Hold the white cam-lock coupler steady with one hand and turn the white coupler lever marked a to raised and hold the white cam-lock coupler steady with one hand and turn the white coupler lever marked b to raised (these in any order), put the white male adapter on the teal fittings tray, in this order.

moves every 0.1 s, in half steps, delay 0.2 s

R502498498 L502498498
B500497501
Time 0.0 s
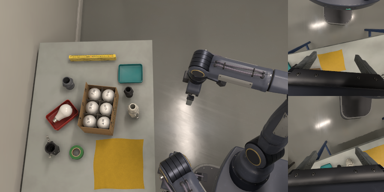C570 R540771359500600500471500404110e612703332 L515763277500600500471500404110e556699210

B500491504
B500481509
B501471514
B501461519
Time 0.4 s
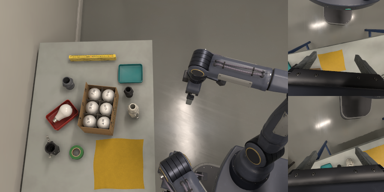C570 R540771361500600500472500404110e612703333 L516763278500600500472500404110e556699211

B502453522
B502445526
B502439529
L502500500 B502434532
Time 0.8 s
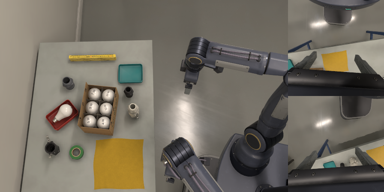C570 R538771373500600500477500403110e612703347 L518763289500600500477500403110e562699223

B503430533
B503428534
B503426535
B503427535
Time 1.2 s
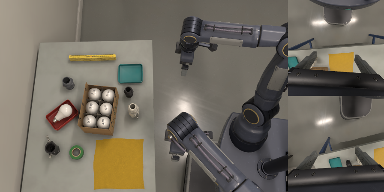C570 R533771393500600500486500401110e610703373 L522763308500600500486500401110e571699245

B503429534
B503430533
B502436530
B502440528
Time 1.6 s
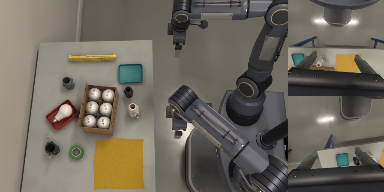C570 R526771414500600500496500400110e604703402 L523763328500600500496500400110e578699270

B502448525
B501455521
B501465517
B500473513
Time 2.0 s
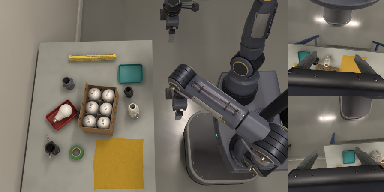C570 R519771431500600500503500400110e598703425 L523763345500600500503500400110e583699292

B500484508
hold
hold
hold
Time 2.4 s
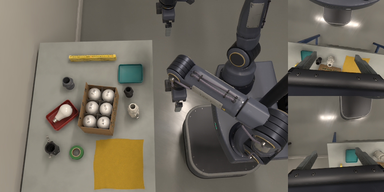C570 R516771437500600500507500400110e594703436 L523763351500600500507500400110e584699302

hold
hold
hold
hold
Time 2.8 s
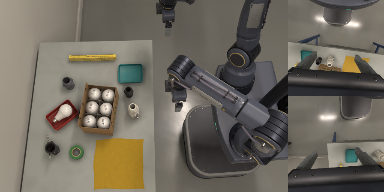C570 R516771437500600500507500400110e594703436 L523763351500600500507500400110e584699302

R502498496500500500466 L502500498500498500466
R499498492500506500500 L500502496504492500500
R497500484498512498500 L498506494508486497500
R490502471498518496500 L493512490514476495500
R485502459496522496500 L487516489517470493500
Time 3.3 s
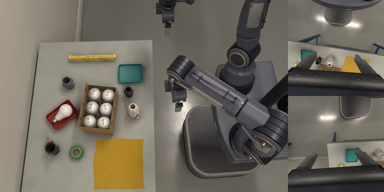C570 R516771436500600500504500400102e594703437 L522763351501600501510501401110e584699302

R482502453496526496500 L485520485519466492500
R482502449496528496500 L485522485520466494500
R482504449498526496500 L485522487518466495500
R480504449496526496500 L483522487517466493500
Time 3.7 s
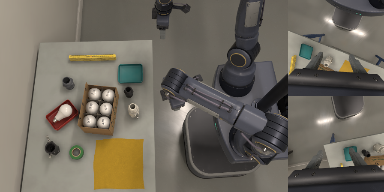C570 R513772428503600497488497401076e589704439 L520767348504599514531512406076e583700300

R480506449496526496500 L481524487517466493500
R480506449496526496500 L483524487518466495500
R482506449496526496500 L483524487520466494500
R482506449496526496500 L483522489519466492500
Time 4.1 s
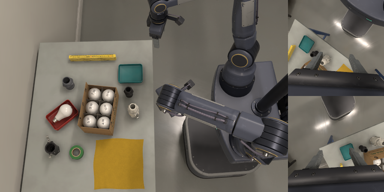C570 R508773418505600493469495405076e582706441 L516772346504596527554521418076e583700297

R480506447496526496500 L481524489519466492500
R478508448496526496500 L481526491517466493500
R480508449496526496500 L481526491518466495500
R482508451496526496500 L481526491518466495500
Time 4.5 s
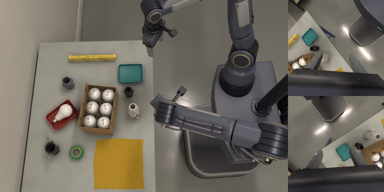C570 R504775407507599490452494413076e574709441 L511778344500592540573528437076e582701294

R480508449496526496500 L481526491520464494500
R480510449496526496500 L481526493519466492500
R480512451496526496500e463516493 L481526493517466493500
R480512449496526496500e463516493 L481528493517466493500
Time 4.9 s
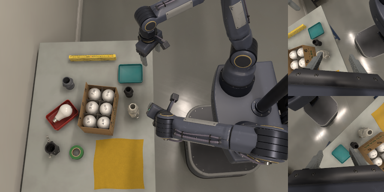C570 R499777397508599486436494423076e566711440 L507783343493586551587531461076e581701292

R480514451496526496500 L482526495518466495500
R482514451496526498500 L484526495518466495500
R480516451496526498500 L484528497518466495500
R482516451496526496500 L482528497518466495500
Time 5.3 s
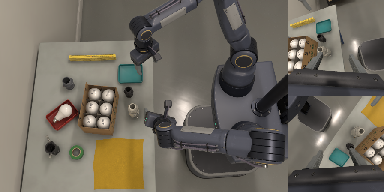C570 R495780387507598482423494437076e559714438 L503789342484579559595529487076e578702291

R480518451496526496500 L482528497519466492500
R482520453496526496500 L484528499519466492500
R483522455496526496500 L484528499517466493500
R483522455496526496500 L484528501518466495500
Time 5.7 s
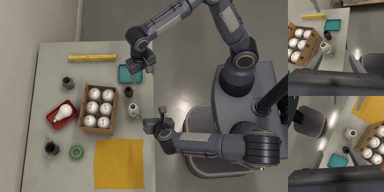C570 R491783377506597478412495452076e553716434 L499795341473572563596524514076e575704289

R485526457496526496500 L484530501518466495500
R485528457496526496500 L484530501518466495500
R485532461496526496500 L484528503517466493500e471516490
R487534463496526496500 L484528505519466492500e469518490
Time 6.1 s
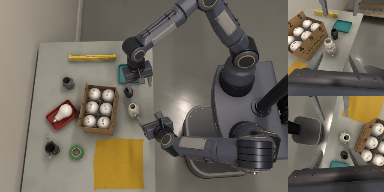C570 R487789368505596474405497470076e547718429 L495801341460566564590517540076e571706287

R489540467496526496500 L486530505519466492500e467520492
R492542471496526498500 L488530503518468495500
R494540478498520498500e481516493 L490528505514472495500
R497538484498514498500 L490524507510480497500
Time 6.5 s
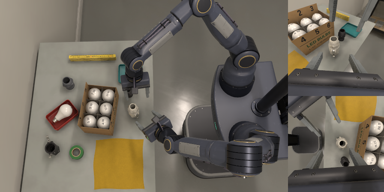C570 R484797360503596471401499488076e543721425 L492808342448560561579506561076e565710285

R499528490 L492518507506490500500
R502518494 L496512502502496500500
R502508498
R502502500500502500500
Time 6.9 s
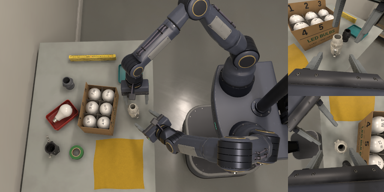C570 R483804357501595469400500497076e539724424 L490813343442557559571500570076e559712288

hold
hold
hold
hold
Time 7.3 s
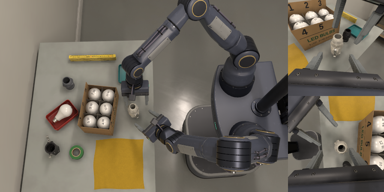C570 R483805357501595469400500498076e539724423 L489813343442557558571500570076e559713288

R504496502
L504498502
hold
L502498500
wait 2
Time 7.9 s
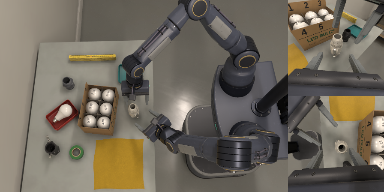C570 R483804357501595469400500498076e539724424 L490813343442557558571500570076e559713288

R502498500500500500460 L494506506500504500492
R502498500500500500460 L485514513502510502500
R502500500500500500460 L476524524502518502500
L470530530504520504500
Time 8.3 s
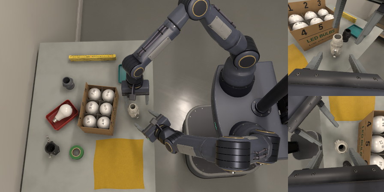C570 R484804357501595469400500498076e539724424 L489814344443557559572500569076e558713288

L469534535504518504500
R502498500500500502460 L471532536502512502500
R502498500500500502473 L475528534500506500500
L478522530
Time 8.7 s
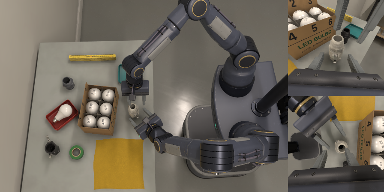C570 R483805357501595469400500498044e539724424 L482820350450555568581500559068e548721288

L486516521
R502498500 L491508513500500502500
L498504506
hold
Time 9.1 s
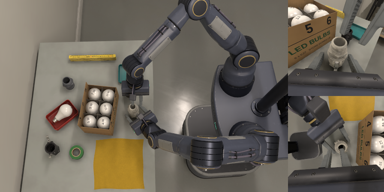C570 R483805357500595469400500498024e540723424 L478825356452555568582500558068e542727292

L502498500
L502498500500500500460
L502498500500500500460
L502498500500500500460
hold
L502498500500500500460
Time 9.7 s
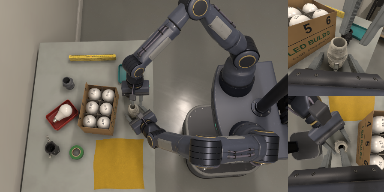C570 R483804357500595469400500498024e540723424 L477825356452554569582500558068e541728292

L502498500500500500490
L502498500500500500490
L504494498500504500490
L508492493500510500500
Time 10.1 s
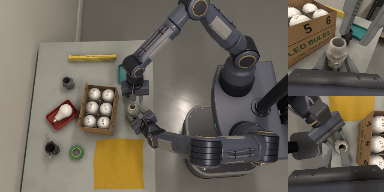C570 R483804357500595469400500498024e540723424 L477825356452555569582500558049e541727292

L513490483502522502500
L518494475502534502500
L524500468500542500500
R502500500500498500500 L526502472500542500500
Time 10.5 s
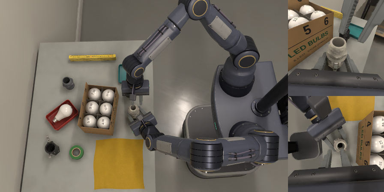C570 R483804357500595469400500498024e540723424 L479824354459554574587500549049e542728290

R500512502500494500500 L520504478500532500500
R500528502500486500500 L513506487500520500500
R498548502500480500500
R496560500500476500500
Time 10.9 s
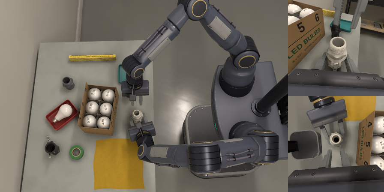C570 R483806357501595469400500495024e539724424 L483825349479554581597500525049e540730288

R494568500500478500500 L502500500
R496568498500484500500 L502500500500500500500
R498558498500492500500
R500548496e478532500
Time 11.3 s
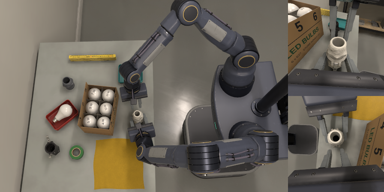C570 R482819357506595470402500479024e533731423 L483825348481554582597500523049e540730288

R502532496
R504522496
hold
R502502500
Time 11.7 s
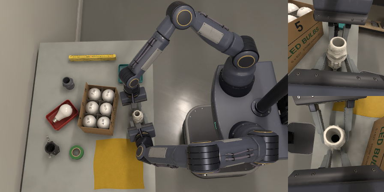C570 R482828356507595470403500477024e529737422 L483825348481554582597500523049e540730288

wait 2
R502508496
R502516494
R501516492
R500508494
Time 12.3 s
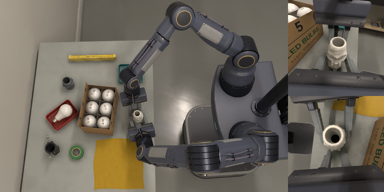C570 R482829356507595470403500477024e528738422 L483825348481554582597500523049e540730288

hold
R502502500
R502500502500500500476
hold
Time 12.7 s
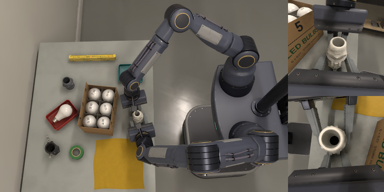C570 R481832355507595470403500477024e527739421 L483825348481554582597500523049e540730288

R502498500
hold
hold
hold
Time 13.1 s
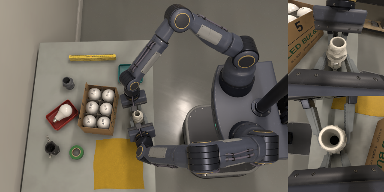C570 R481832355507595470403500477022e527739421 L483825348481554582597500523049e540730288

hold
L502504500
R500498502 L502506500
R501500508502500502500 L504508498
R499500512504500502500
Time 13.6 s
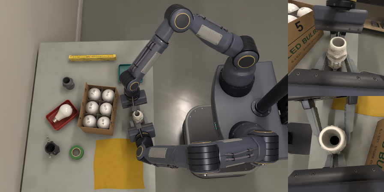C570 R482832355507595470403500477009e527739421 L483825348481554582597500523049e540731288

R497500518508500503500 L504508496
R496498522510500503500 L504510494
R494498527512500503500
R494496529514502503500
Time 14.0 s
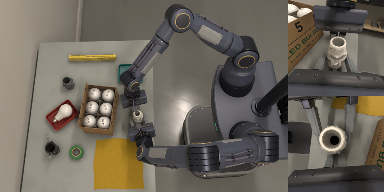C570 R482832356506596472403500477009e527739420 L483825349481553583597500523049e539731288

R494494529516502503500
R492490531516502505500
R492486531518500505500
R492482531518500505500 L503508490
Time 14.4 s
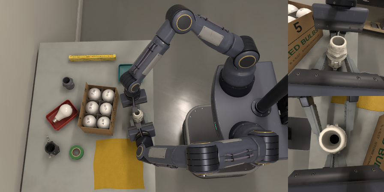C570 R481832358505598480403500477010e528736418 L483825349481552583597500523049e539731288

R494476527
R496470522 L502508494
R497464518496502500500
R497462514492500499500
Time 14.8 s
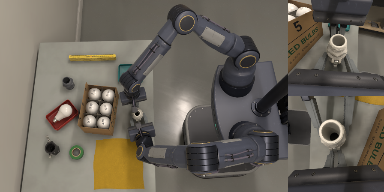C570 R480828362503599488403500477010e530733415 L483826349481553583597500523049e539731288

R499462508490500499500
R498464504490500499500
R504468494486502497500 L504498498500500500490
R505470490486500497500 L502498500500500500461
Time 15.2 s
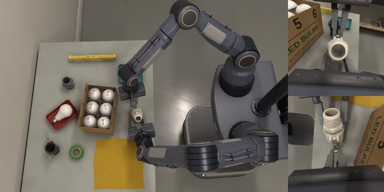C570 R479821364504598483403500477010e532731419 L483827348481554582597500523039e539732288

R505472486488500497500
R505478484490500497500 L502500502
R505484484492500499500
hold
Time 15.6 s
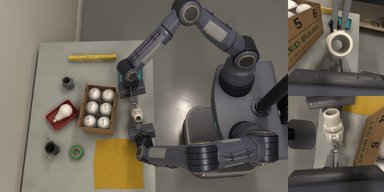C570 R480816361506596474403500477009e533730422 L483827348481554582597500523014e539732288

R504494494496500500500
R504496496e494508506
hold
hold
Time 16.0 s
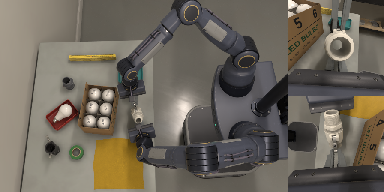C570 R480814360506596472403500478009e534730423 L483827348480554582597500523010e539732288

R502498500500500500500 L502498500500500500500
hold
hold
hold
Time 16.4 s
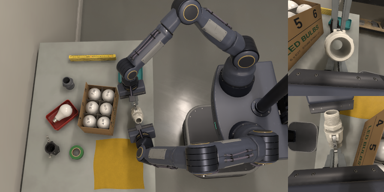C570 R480814360506596472403500477009e533730424 L483827348480554582597500523009e539732287

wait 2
R504502496498502500500 L504500494494502498500
R505508492494506500500 L505502486488506499500
R507516487492508499500 L506504475480508498500
R509522483490510499500 L506506469476510496500
R509528481490512499500 L505506465472512496500
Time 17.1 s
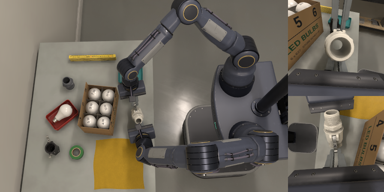C570 R481815359506595470402499479009e533731424 L484828346482557580598500522009e539731289

R511530481488512499500 L505506465474512496500
R513530481488512497500 L506504467474512498500
R512532479488512499500 L506504467474512498500
R512532477488512499500 L506504467472512498500
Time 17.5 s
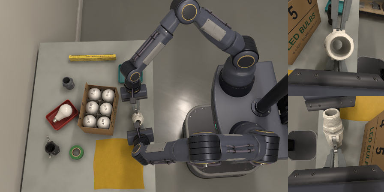C570 R482820355504592462401499487009e532733426 L484830340490572569599500514010e541727295

R512530477490512499500 L506504471474512498500
R512530477490510499500 L504504474476510500500
R510526479490510501500 L504504478478510502500
R509522483492508501500 L503504484484508501500
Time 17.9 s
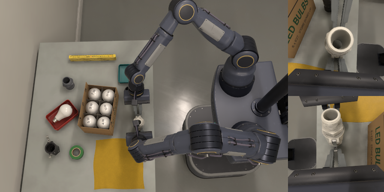C570 R484827351502589454400500496010e531735427 L485831333497585553600500505010e542725303

R507516489 L503504492490504501500
R506510494498502500500 L502504498
R504506496 L502502500500500500500
hold
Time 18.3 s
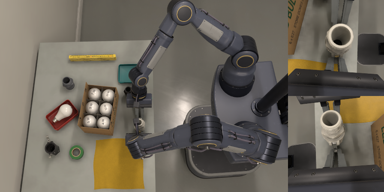C570 R486831348499586449400500501009e529738427 L486833329500591542600500500009e542725307

hold
hold
R502500498500498500515 L502500502502500500540
R502500498500498500512 L502500502502500500540
L502500502502500500540
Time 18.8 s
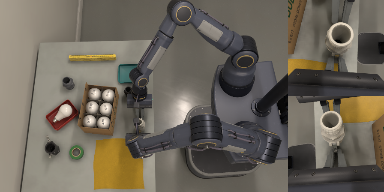C570 R486832348499586448400499502009e529738428 L486833329500591541600500500009e542725308

R502500500502500500500 L502500500502500502540
R502500500 L504500500500500500536
L504500500500500500500
hold
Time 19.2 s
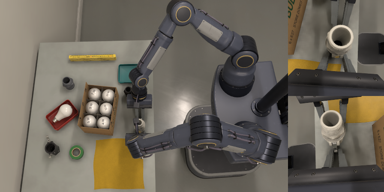C570 R486832347499586448400500501020e529738427 L485833329500591542600501499044e542725307

hold
R502498500498500500500 L502498502504498500496
L504494506510492499500
R502496500496500500500 L505490510518484501500
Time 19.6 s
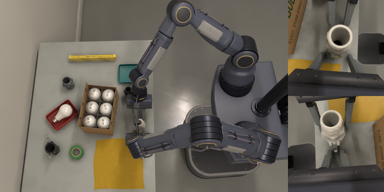C570 R486832347499586449400500501021e529738427 L486833329500591542600501499066e542725307

R502496498492500501500 L505486512524478502500
R502496500492500501500 L505486512528476502500
R502496500492500501500 L503488516530476504500
R502496498492500501500 L501490516531476506500
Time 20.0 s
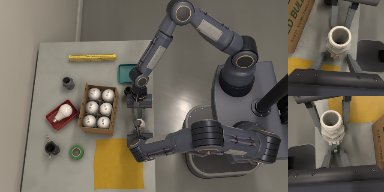C570 R486832347499584446400500501021e529739429 L486832331495586552600500509062e543724302

R502496498490500501500 L501490514529476508500
R500496500492500501500 L501490514529476508500
R500496500492498501500 L499490514529476510500
R500496498492498501500 L497490514529474510500e500518448
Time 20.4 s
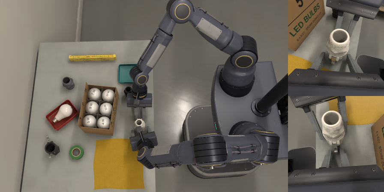C570 R486832347499581441400500501021e529742432 L486830334482573566597500526062e544724291

R502496500492500499500 L497490512527476512500e498522452
R502496500492500499500 L497492510525478510500
R502498500494500500500 L496494506517484509500
L498496504510492505500
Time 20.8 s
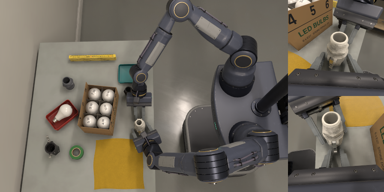C570 R486831347499577437400500501021e529744436 L485828337465557574590500543062e545727280

R502498500
hold
hold
hold
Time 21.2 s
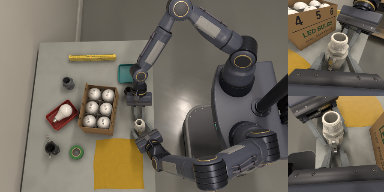C570 R486831347499576435400500501021e529746437 L485827338457549576587500549062e544730276

R502502494 L502498502500500500460
R503504490500500500479e492512497 L504498500500500500460
R503504490 L504498500500500500460
L502498500500500502460
L500498500500500502460
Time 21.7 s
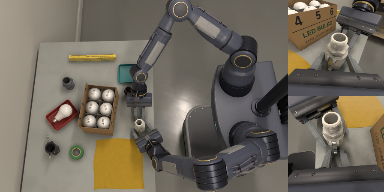C570 R486832346499576435400500501021e528747437 L485827338457549576587500549060e544730276

L502498500500500500490
L502498500498500500490
L502500500500500500490
R502498502502500500500 L502502500500500500500
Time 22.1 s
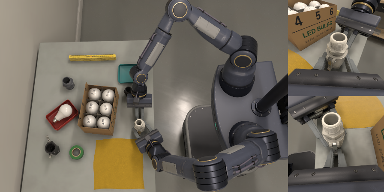C570 R486832345499576435400500501010e528747437 L485827338457548576587500549049e544730276

R502500504504500500500 L500506500
R503500510512500499500 L500506498
R503502514522500500500 L502508496
R501502518530500500500 L501508492
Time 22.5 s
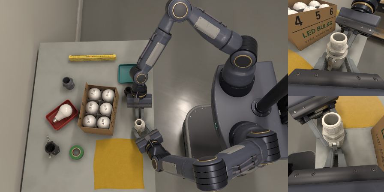C570 R486832345499576435400500501009e528747436 L485827338457548576587500549049e544730276

R502502522534500499500
R502500524540500499500
R502500526540500499500
R502500522528500500500
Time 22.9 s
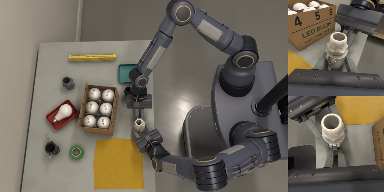C570 R486832347499586449400500501009e529738427 L485827338457547577587500549049e544731276

hold
hold
hold
R501500516516500499500
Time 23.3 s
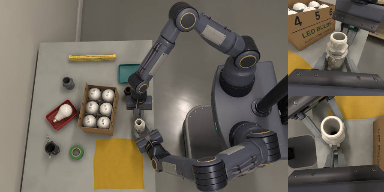C570 R486831349499594465400500501009e531732418 L485827338457547577587500549049e544731276

R502492520528500500500 L502510494
R502482522524500500500 L502510494
R502474520 L500512496
R501468516490500501500 L500508498
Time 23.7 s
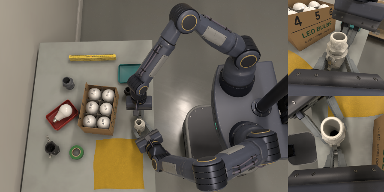C570 R486830350500596473400500501009e531730413 L485827338457547577587500549049e544731276

R503466508478500500500
R502464502468500500500e509508569 L502508500
R504466496466500501500
R503466492464500501500
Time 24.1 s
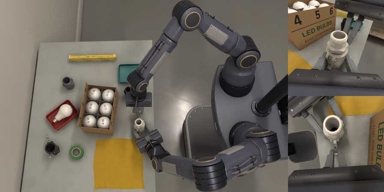C570 R486825353499595470400500501010e534728417 L485828338457548577587500549049e544731276

R503470488466498501500
R501472484468498500500
R503474484472500500500
R503478482476500500500
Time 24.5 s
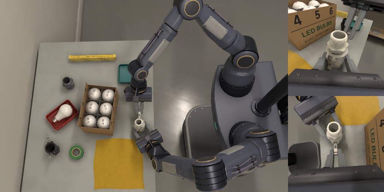C570 R486819351499586449400500501010e535731430 L485828338457548577587500549049e544731276

R503484484482500501500
R503488488
R504492494494498500500
R502494496
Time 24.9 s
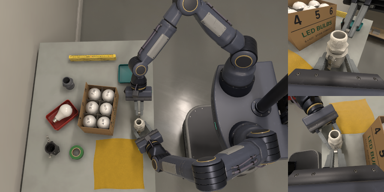C570 R486816348499577436400500501010e535735436 L485828338457548577587500549049e544731275

hold
R502496500498500500540 L502506500498500500514
R502496500500500500540 L502504500498500500507
R502496500500500500540 L502500500496500500510
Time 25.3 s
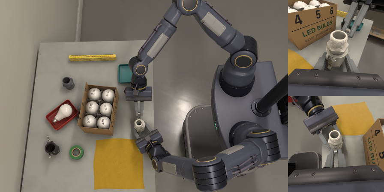C570 R486815347499576435400499501009e534736437 L485828338457548577587500549049e544731275

R502496500500500498540
R502500502498500498540 L502496502
R502500500498500500527 L502498502500500500500
hold
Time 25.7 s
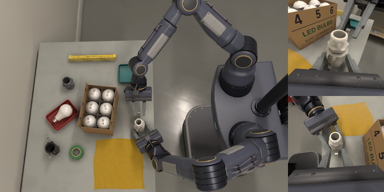C570 R486815347499576435400500501037e535735436 L485828338457549576587500549059e544731276

hold
hold
hold
L502498500500502500500
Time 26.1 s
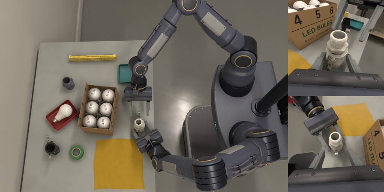C570 R486815347499575434400500501064e535736437 L485828338457549576587500549059e544731276

R504504498498506500500 L504498496498506498500
R506508494494512500500 L505500492496512498500
R505514488488518501500 L507500487492520497500
R505518484484522501500 L507500483490528495500
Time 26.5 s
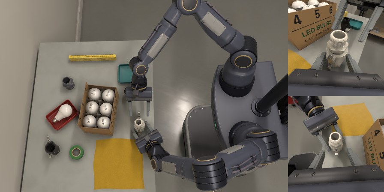C570 R486815347498575433400500503064e535736437 L485828338459550577588500547059e544731276

R505520482484524503500 L505500482488530495500
R503518482484524503500 L504502480488530497500
R500518480484524505500 L502502480488530497500
R499520482482524505500 L500502480488530497462
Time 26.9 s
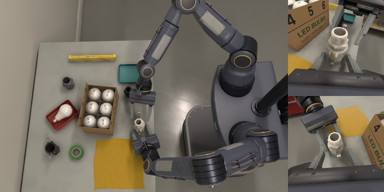C570 R486819343486567427402500519064e534738440 L486828334476556579596500529059e543730279

R499520482484524505500 L499502482486530497500
R497520484484526505500 L496502480486528499500
R497520482485526507500 L497502484490522499500
R495520484485524507500 L499500490494514500500
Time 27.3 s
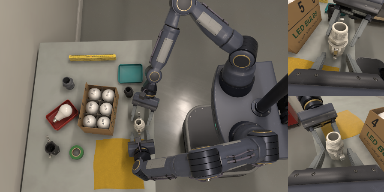C570 R486823340471558424406500535064e532745443 L486829330494564576600500508051e541731284

R495514488488518507500 L500500496
R497508492492512505500
R500502496496506502500 L502500500500502500500
L502498500
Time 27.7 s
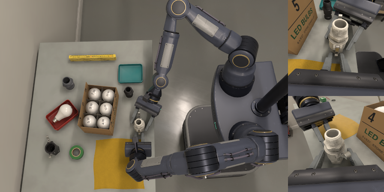C570 R484827337457549424413500549064e528755444 L485829328500567574600500500021e539732286

hold
hold
R502498500500502500460 L501506508
R502498498500504500460e497490488 L501514514500502500479
R502498498500504500460 L503512514
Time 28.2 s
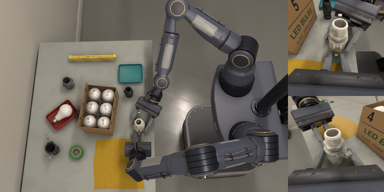C570 R484827336456548424414500551064e527757444 L485829328501567574600500499021e539733286

hold
R502498500500500500460
R502500500500500500490
R502500500500500500490
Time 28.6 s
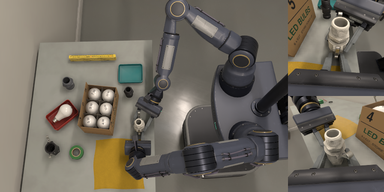C570 R484827336454548425415500552049e527755443 L485831330502567574600500498021e537734287

R502500500500500500490
R502502500 L502498498498500500500
R502506500 L502500496494500500500
R502508502 L501500492488500501500
R502508504 L501500486480500502500
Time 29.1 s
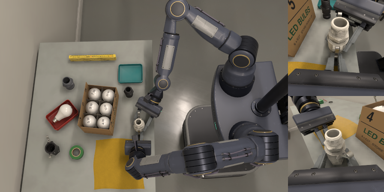C570 R484827336454548425415500552049e527755443 L485831330502567574600500498009e537734287

R502508506502500500500 L500502480470500502500
R503508508 L500502478464500501500
L500502476460500501500
L500500474460500501500
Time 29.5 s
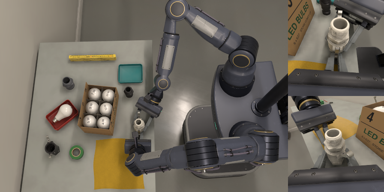C570 R484827336454547425415500552049e527757443 L485831329502576566600500498009e539730292

L500498474462500503500
L500498474466498503500
L500498478478498502500
hold
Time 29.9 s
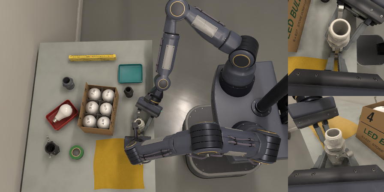C570 R484827336454547425414500552049e527757443 L485830326502589545600500497009e542725303

hold
hold
hold
R502508506 L501498484490500501500
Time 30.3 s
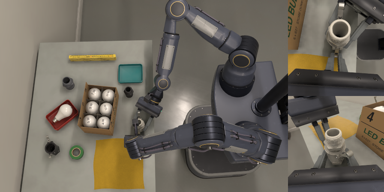C570 R484828336454547425414500552049e527757444 L485830325501593537600500498009e544723306

R502510504 L500490478486500501500
L500480478492500501500
R502512502 L500474480504500500500
R502512500 L501470486516500501500
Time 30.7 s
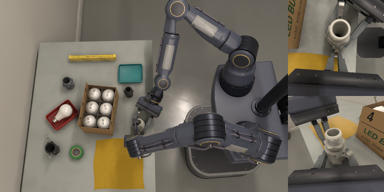C570 R484828336454547425415500552049e527757444 L485829324501594533600500497010e544723308

L501466492526500500500
L502466498532500500500
L502466502534500499500
R502508500 L503468508534500499500
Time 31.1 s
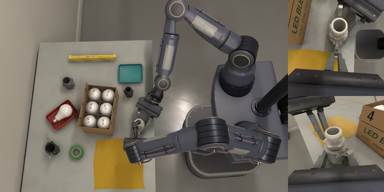C570 R484828336454547425415500552049e527757443 L485823321501591541600500498010e546721302

L503470510534500499500
L501474514532500500500
L501476516528500500500
L501480516522500498500
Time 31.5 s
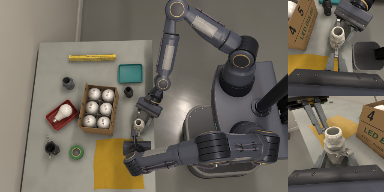C570 R484828336454547425415500552049e527757443 L485818323501579561600500498010e546722293

L501484514516500499500
L503486508510500501500
hold
L502492502
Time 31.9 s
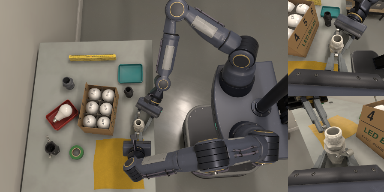C570 R484828336454547425415500552049e527757443 L485814326502569572600500498010e545725288

hold
R502508500504500500514 L500496500502500500540
R502504500504500500509 L500496500502500500540
R502502500504498500513 L502496500502500500540
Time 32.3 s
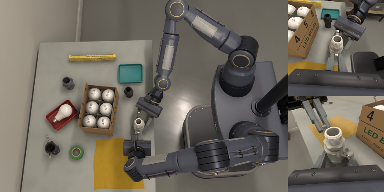C570 R484828336454547425415500552049e527758444 L485814326501568573600501498009e545724288

R504500500502498500500 L502496500502500500540
L504500500502500500540
L502502500500500500532
hold
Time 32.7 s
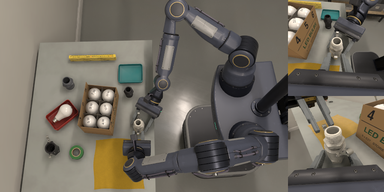C570 R484828336454548425415500552062e527757443 L485813327501567574600501498035e545724288

hold
hold
R502488500504492498500 L504506500502500500500
R502478500508482495500 L504514498504500500500
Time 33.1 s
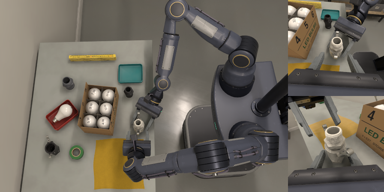C570 R484828336454548425415500552062e527757443 L485813327501567574600501498067e545725288

R500468498512472495500 L502526500506500500500
R502468498514466495500 L500532506506500500500
R502468498514464495500 L501532514506500500500
R504468498514462495500 L502528522506498500500
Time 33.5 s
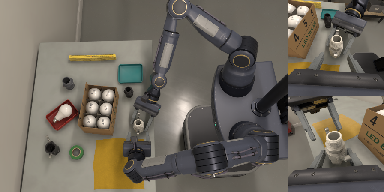C570 R484825336464553423409500542062e529751442 L485816326502566576600500498067e543727286

R504470498516462497500 L502524528506498500500
R504472498516462497500 L503518534508500499500e483518511
R504480500512472497500 L503514534508500501500
R504486500508482499500 L502510532506500502500
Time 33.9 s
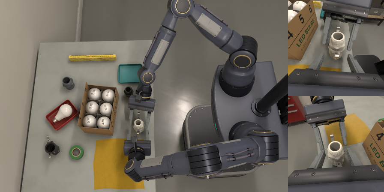C570 R485818335486562422401499517062e530744439 L485823331501562578600500498067e540731286

R504492500504490500500 L504508526504500500500
R502496500502496500500 L501502518504500500500
hold
L502500502
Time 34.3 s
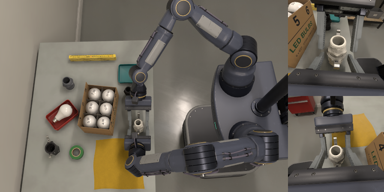C570 R485815335498567425400500502062e529743435 L485825337502559581600500498067e538733288

hold
hold
R502498500500502500500
R500500500500502500460 L500500500500502500460
R500500500500502500460 L500500500500502500460
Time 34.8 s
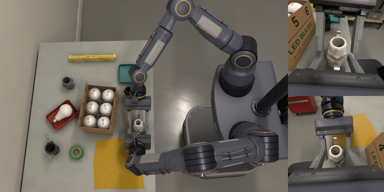C570 R485815335499567426400500502062e529743435 L485826338501558582600500498067e537734288

R500500500500500500460 L502500500500500500460
L504498502500500500460
R504498500500500502460 L502498502500500500460
R502498500500500502490 L502498502500500500490
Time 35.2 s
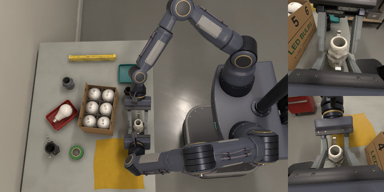C570 R484816335498567426400500503048e529742435 L485826338502558582600500497049e537734288

R502496500500500500490 L502498500500500500490
R502492500500500500490 L502498500500500502490
R502484500
R502474500 L502498500500500500500
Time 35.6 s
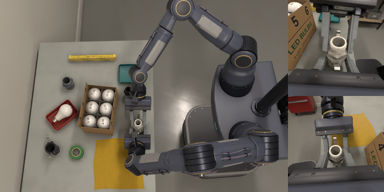C570 R485816335498567426400500502040e529742435 L485826338502558582600500498049e537734288

R502464500e508490503 L502498500
R502454500
R502446502
R501444512
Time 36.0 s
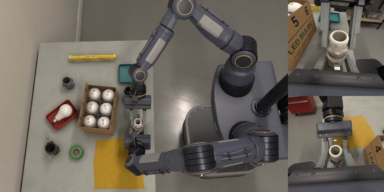C570 R485811335498567426400500502040e531740435 L485826338502558582600500498049e537734288

R498446530
R493452561
R489462587
R486474603
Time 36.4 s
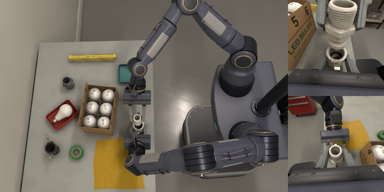C570 R484800338498567426400499503040e535734437 L485826338502558582600500497049e537734288

R484486608e528510554 L502498502
R484496604 L499494508500494500500
R486504605 L495490514500484500500
R486510605 L492490525500474502500
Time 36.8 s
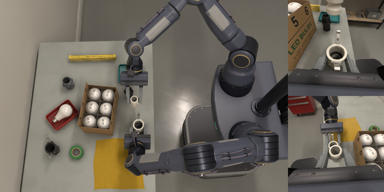C570 R481794358497567426400499503040e543733447 L485826338502558582600500498049e537734288

R486518605 L490494533500466502500
R486528599e509532535 L489496537500464500500
R486536599e505538536 L487496537500462500500
R487548591 L487498535500462500500
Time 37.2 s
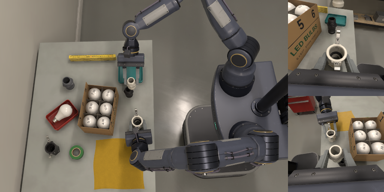C570 R477797379498567426400499503040e547736455 L483825343488558581599501514049e540731289

R490558581 L489498535500462502500
R493566561 L489498535502464502500
R495560539 L490500531502466500500
R499548518 L494504523500474500500
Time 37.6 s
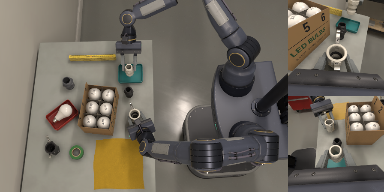C570 R474806399498567426400500502040e548744462 L479825351467558575592501540049e542727289

R500532506 L499508514500484500500
R502514500 L500504506500492500500
hold
hold
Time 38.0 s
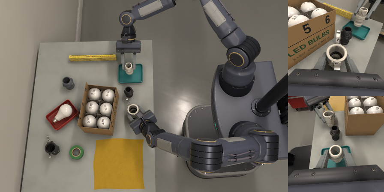C570 R473817404498567426400500502040e546750464 L478826356454557567583501556049e542728289

R502498498
hold
hold
R502498496 L502498496
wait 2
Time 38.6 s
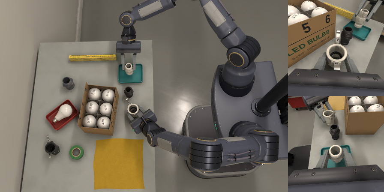C570 R473818404498567426400500503040e546750464 L478826356453558567582500557049e541728290

hold
R500500498500492500500
R498502496500484500500
R498506496500474500500
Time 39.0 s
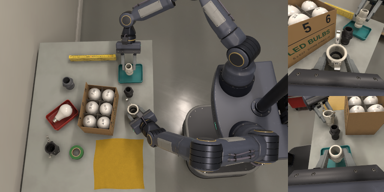C570 R473818404498567426400500503040e546750464 L478826356453558567582500557049e541728290

R500508496500468500500
R502510498500466500500e458544475
R506512498500464500500
R506514500500464500500
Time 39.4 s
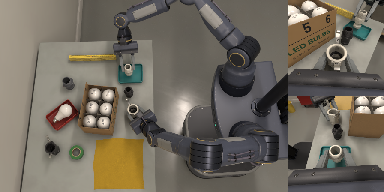C570 R472819403510567426401500486040e540755460 L478826356453558567582500557049e542728290

R506512500500464500500
R508510499502464500500
R508508501502466500500
R508506499500472500500
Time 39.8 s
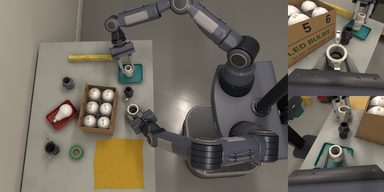C570 R473822404528567431408500462040e532763454 L477826356453558567582500557049e542728290

R506504500500480500500
R504500500500490500500
hold
hold
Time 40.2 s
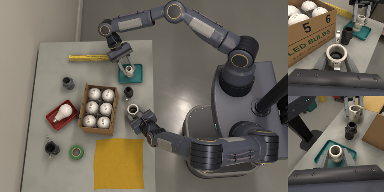C570 R474823404542567438417500444040e526767447 L477826356453558567582500557049e542728290

R504500500500500500534 L502500500500500500527
hold
hold
hold
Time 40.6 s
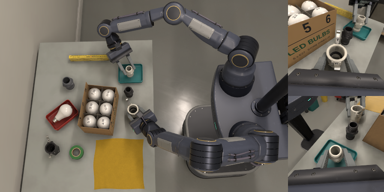C570 R474823404543567439418500443040e526768446 L477826356453558567582500557049e542728290

hold
R502498498
hold
hold
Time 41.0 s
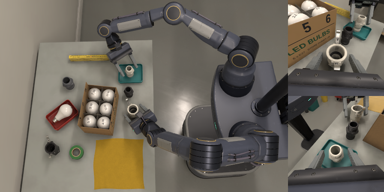C570 R474824404543567439418500443073e526768446 L477826356453558567582500557076e541728290

R502496500 L504496498
R500482502 L509490489
R500464502 L515480481
R498438504 L523464466
R498420506 L531448458
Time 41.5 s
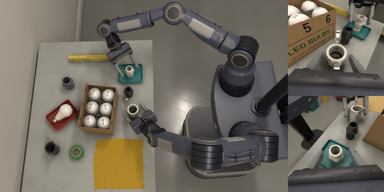C570 R474823404543566439418500443074e526768446 L478825355453558567582500557076e542727289

R498408506 L533430453
R498410504 L531422460
R498432504 L526422468
R500454502 L518428477
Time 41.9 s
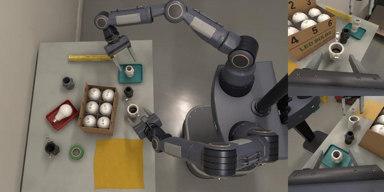C570 R473808406543567439418500443074e526761444 L483815348453558567582500558076e552719284

R502478500500500500500 L513444483
L507464491
L504482496
R502498500
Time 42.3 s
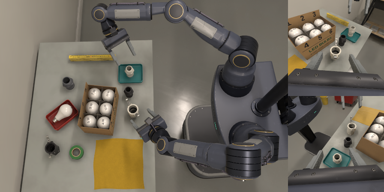C570 R472797406543567439418500443074e526758442 L487801342453558567582500558076e565710283

hold
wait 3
R504500500
hold
hold
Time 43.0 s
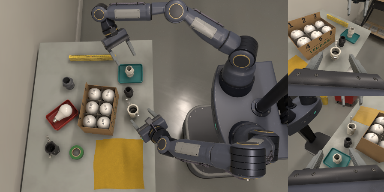C570 R472797406543567439418500443074e526758442 L487799342453558567582500557076e567709283

R504498500
hold
hold
hold
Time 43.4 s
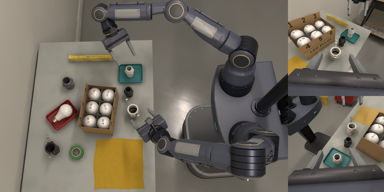C570 R472797406543567439418500443074e526757442 L487799342453558567582500557076e567709283

hold
hold
hold
hold
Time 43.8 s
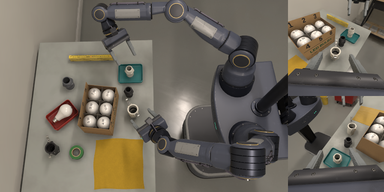C570 R472797407543567439418500443074e526757442 L487799342453558567582500557076e567709283

hold
hold
hold
hold
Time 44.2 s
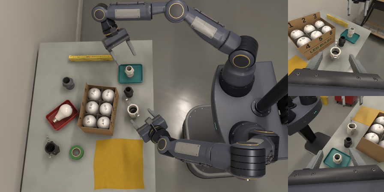C570 R472797407543567439418500443074e526757442 L487799342453558567582500557076e567709283

done
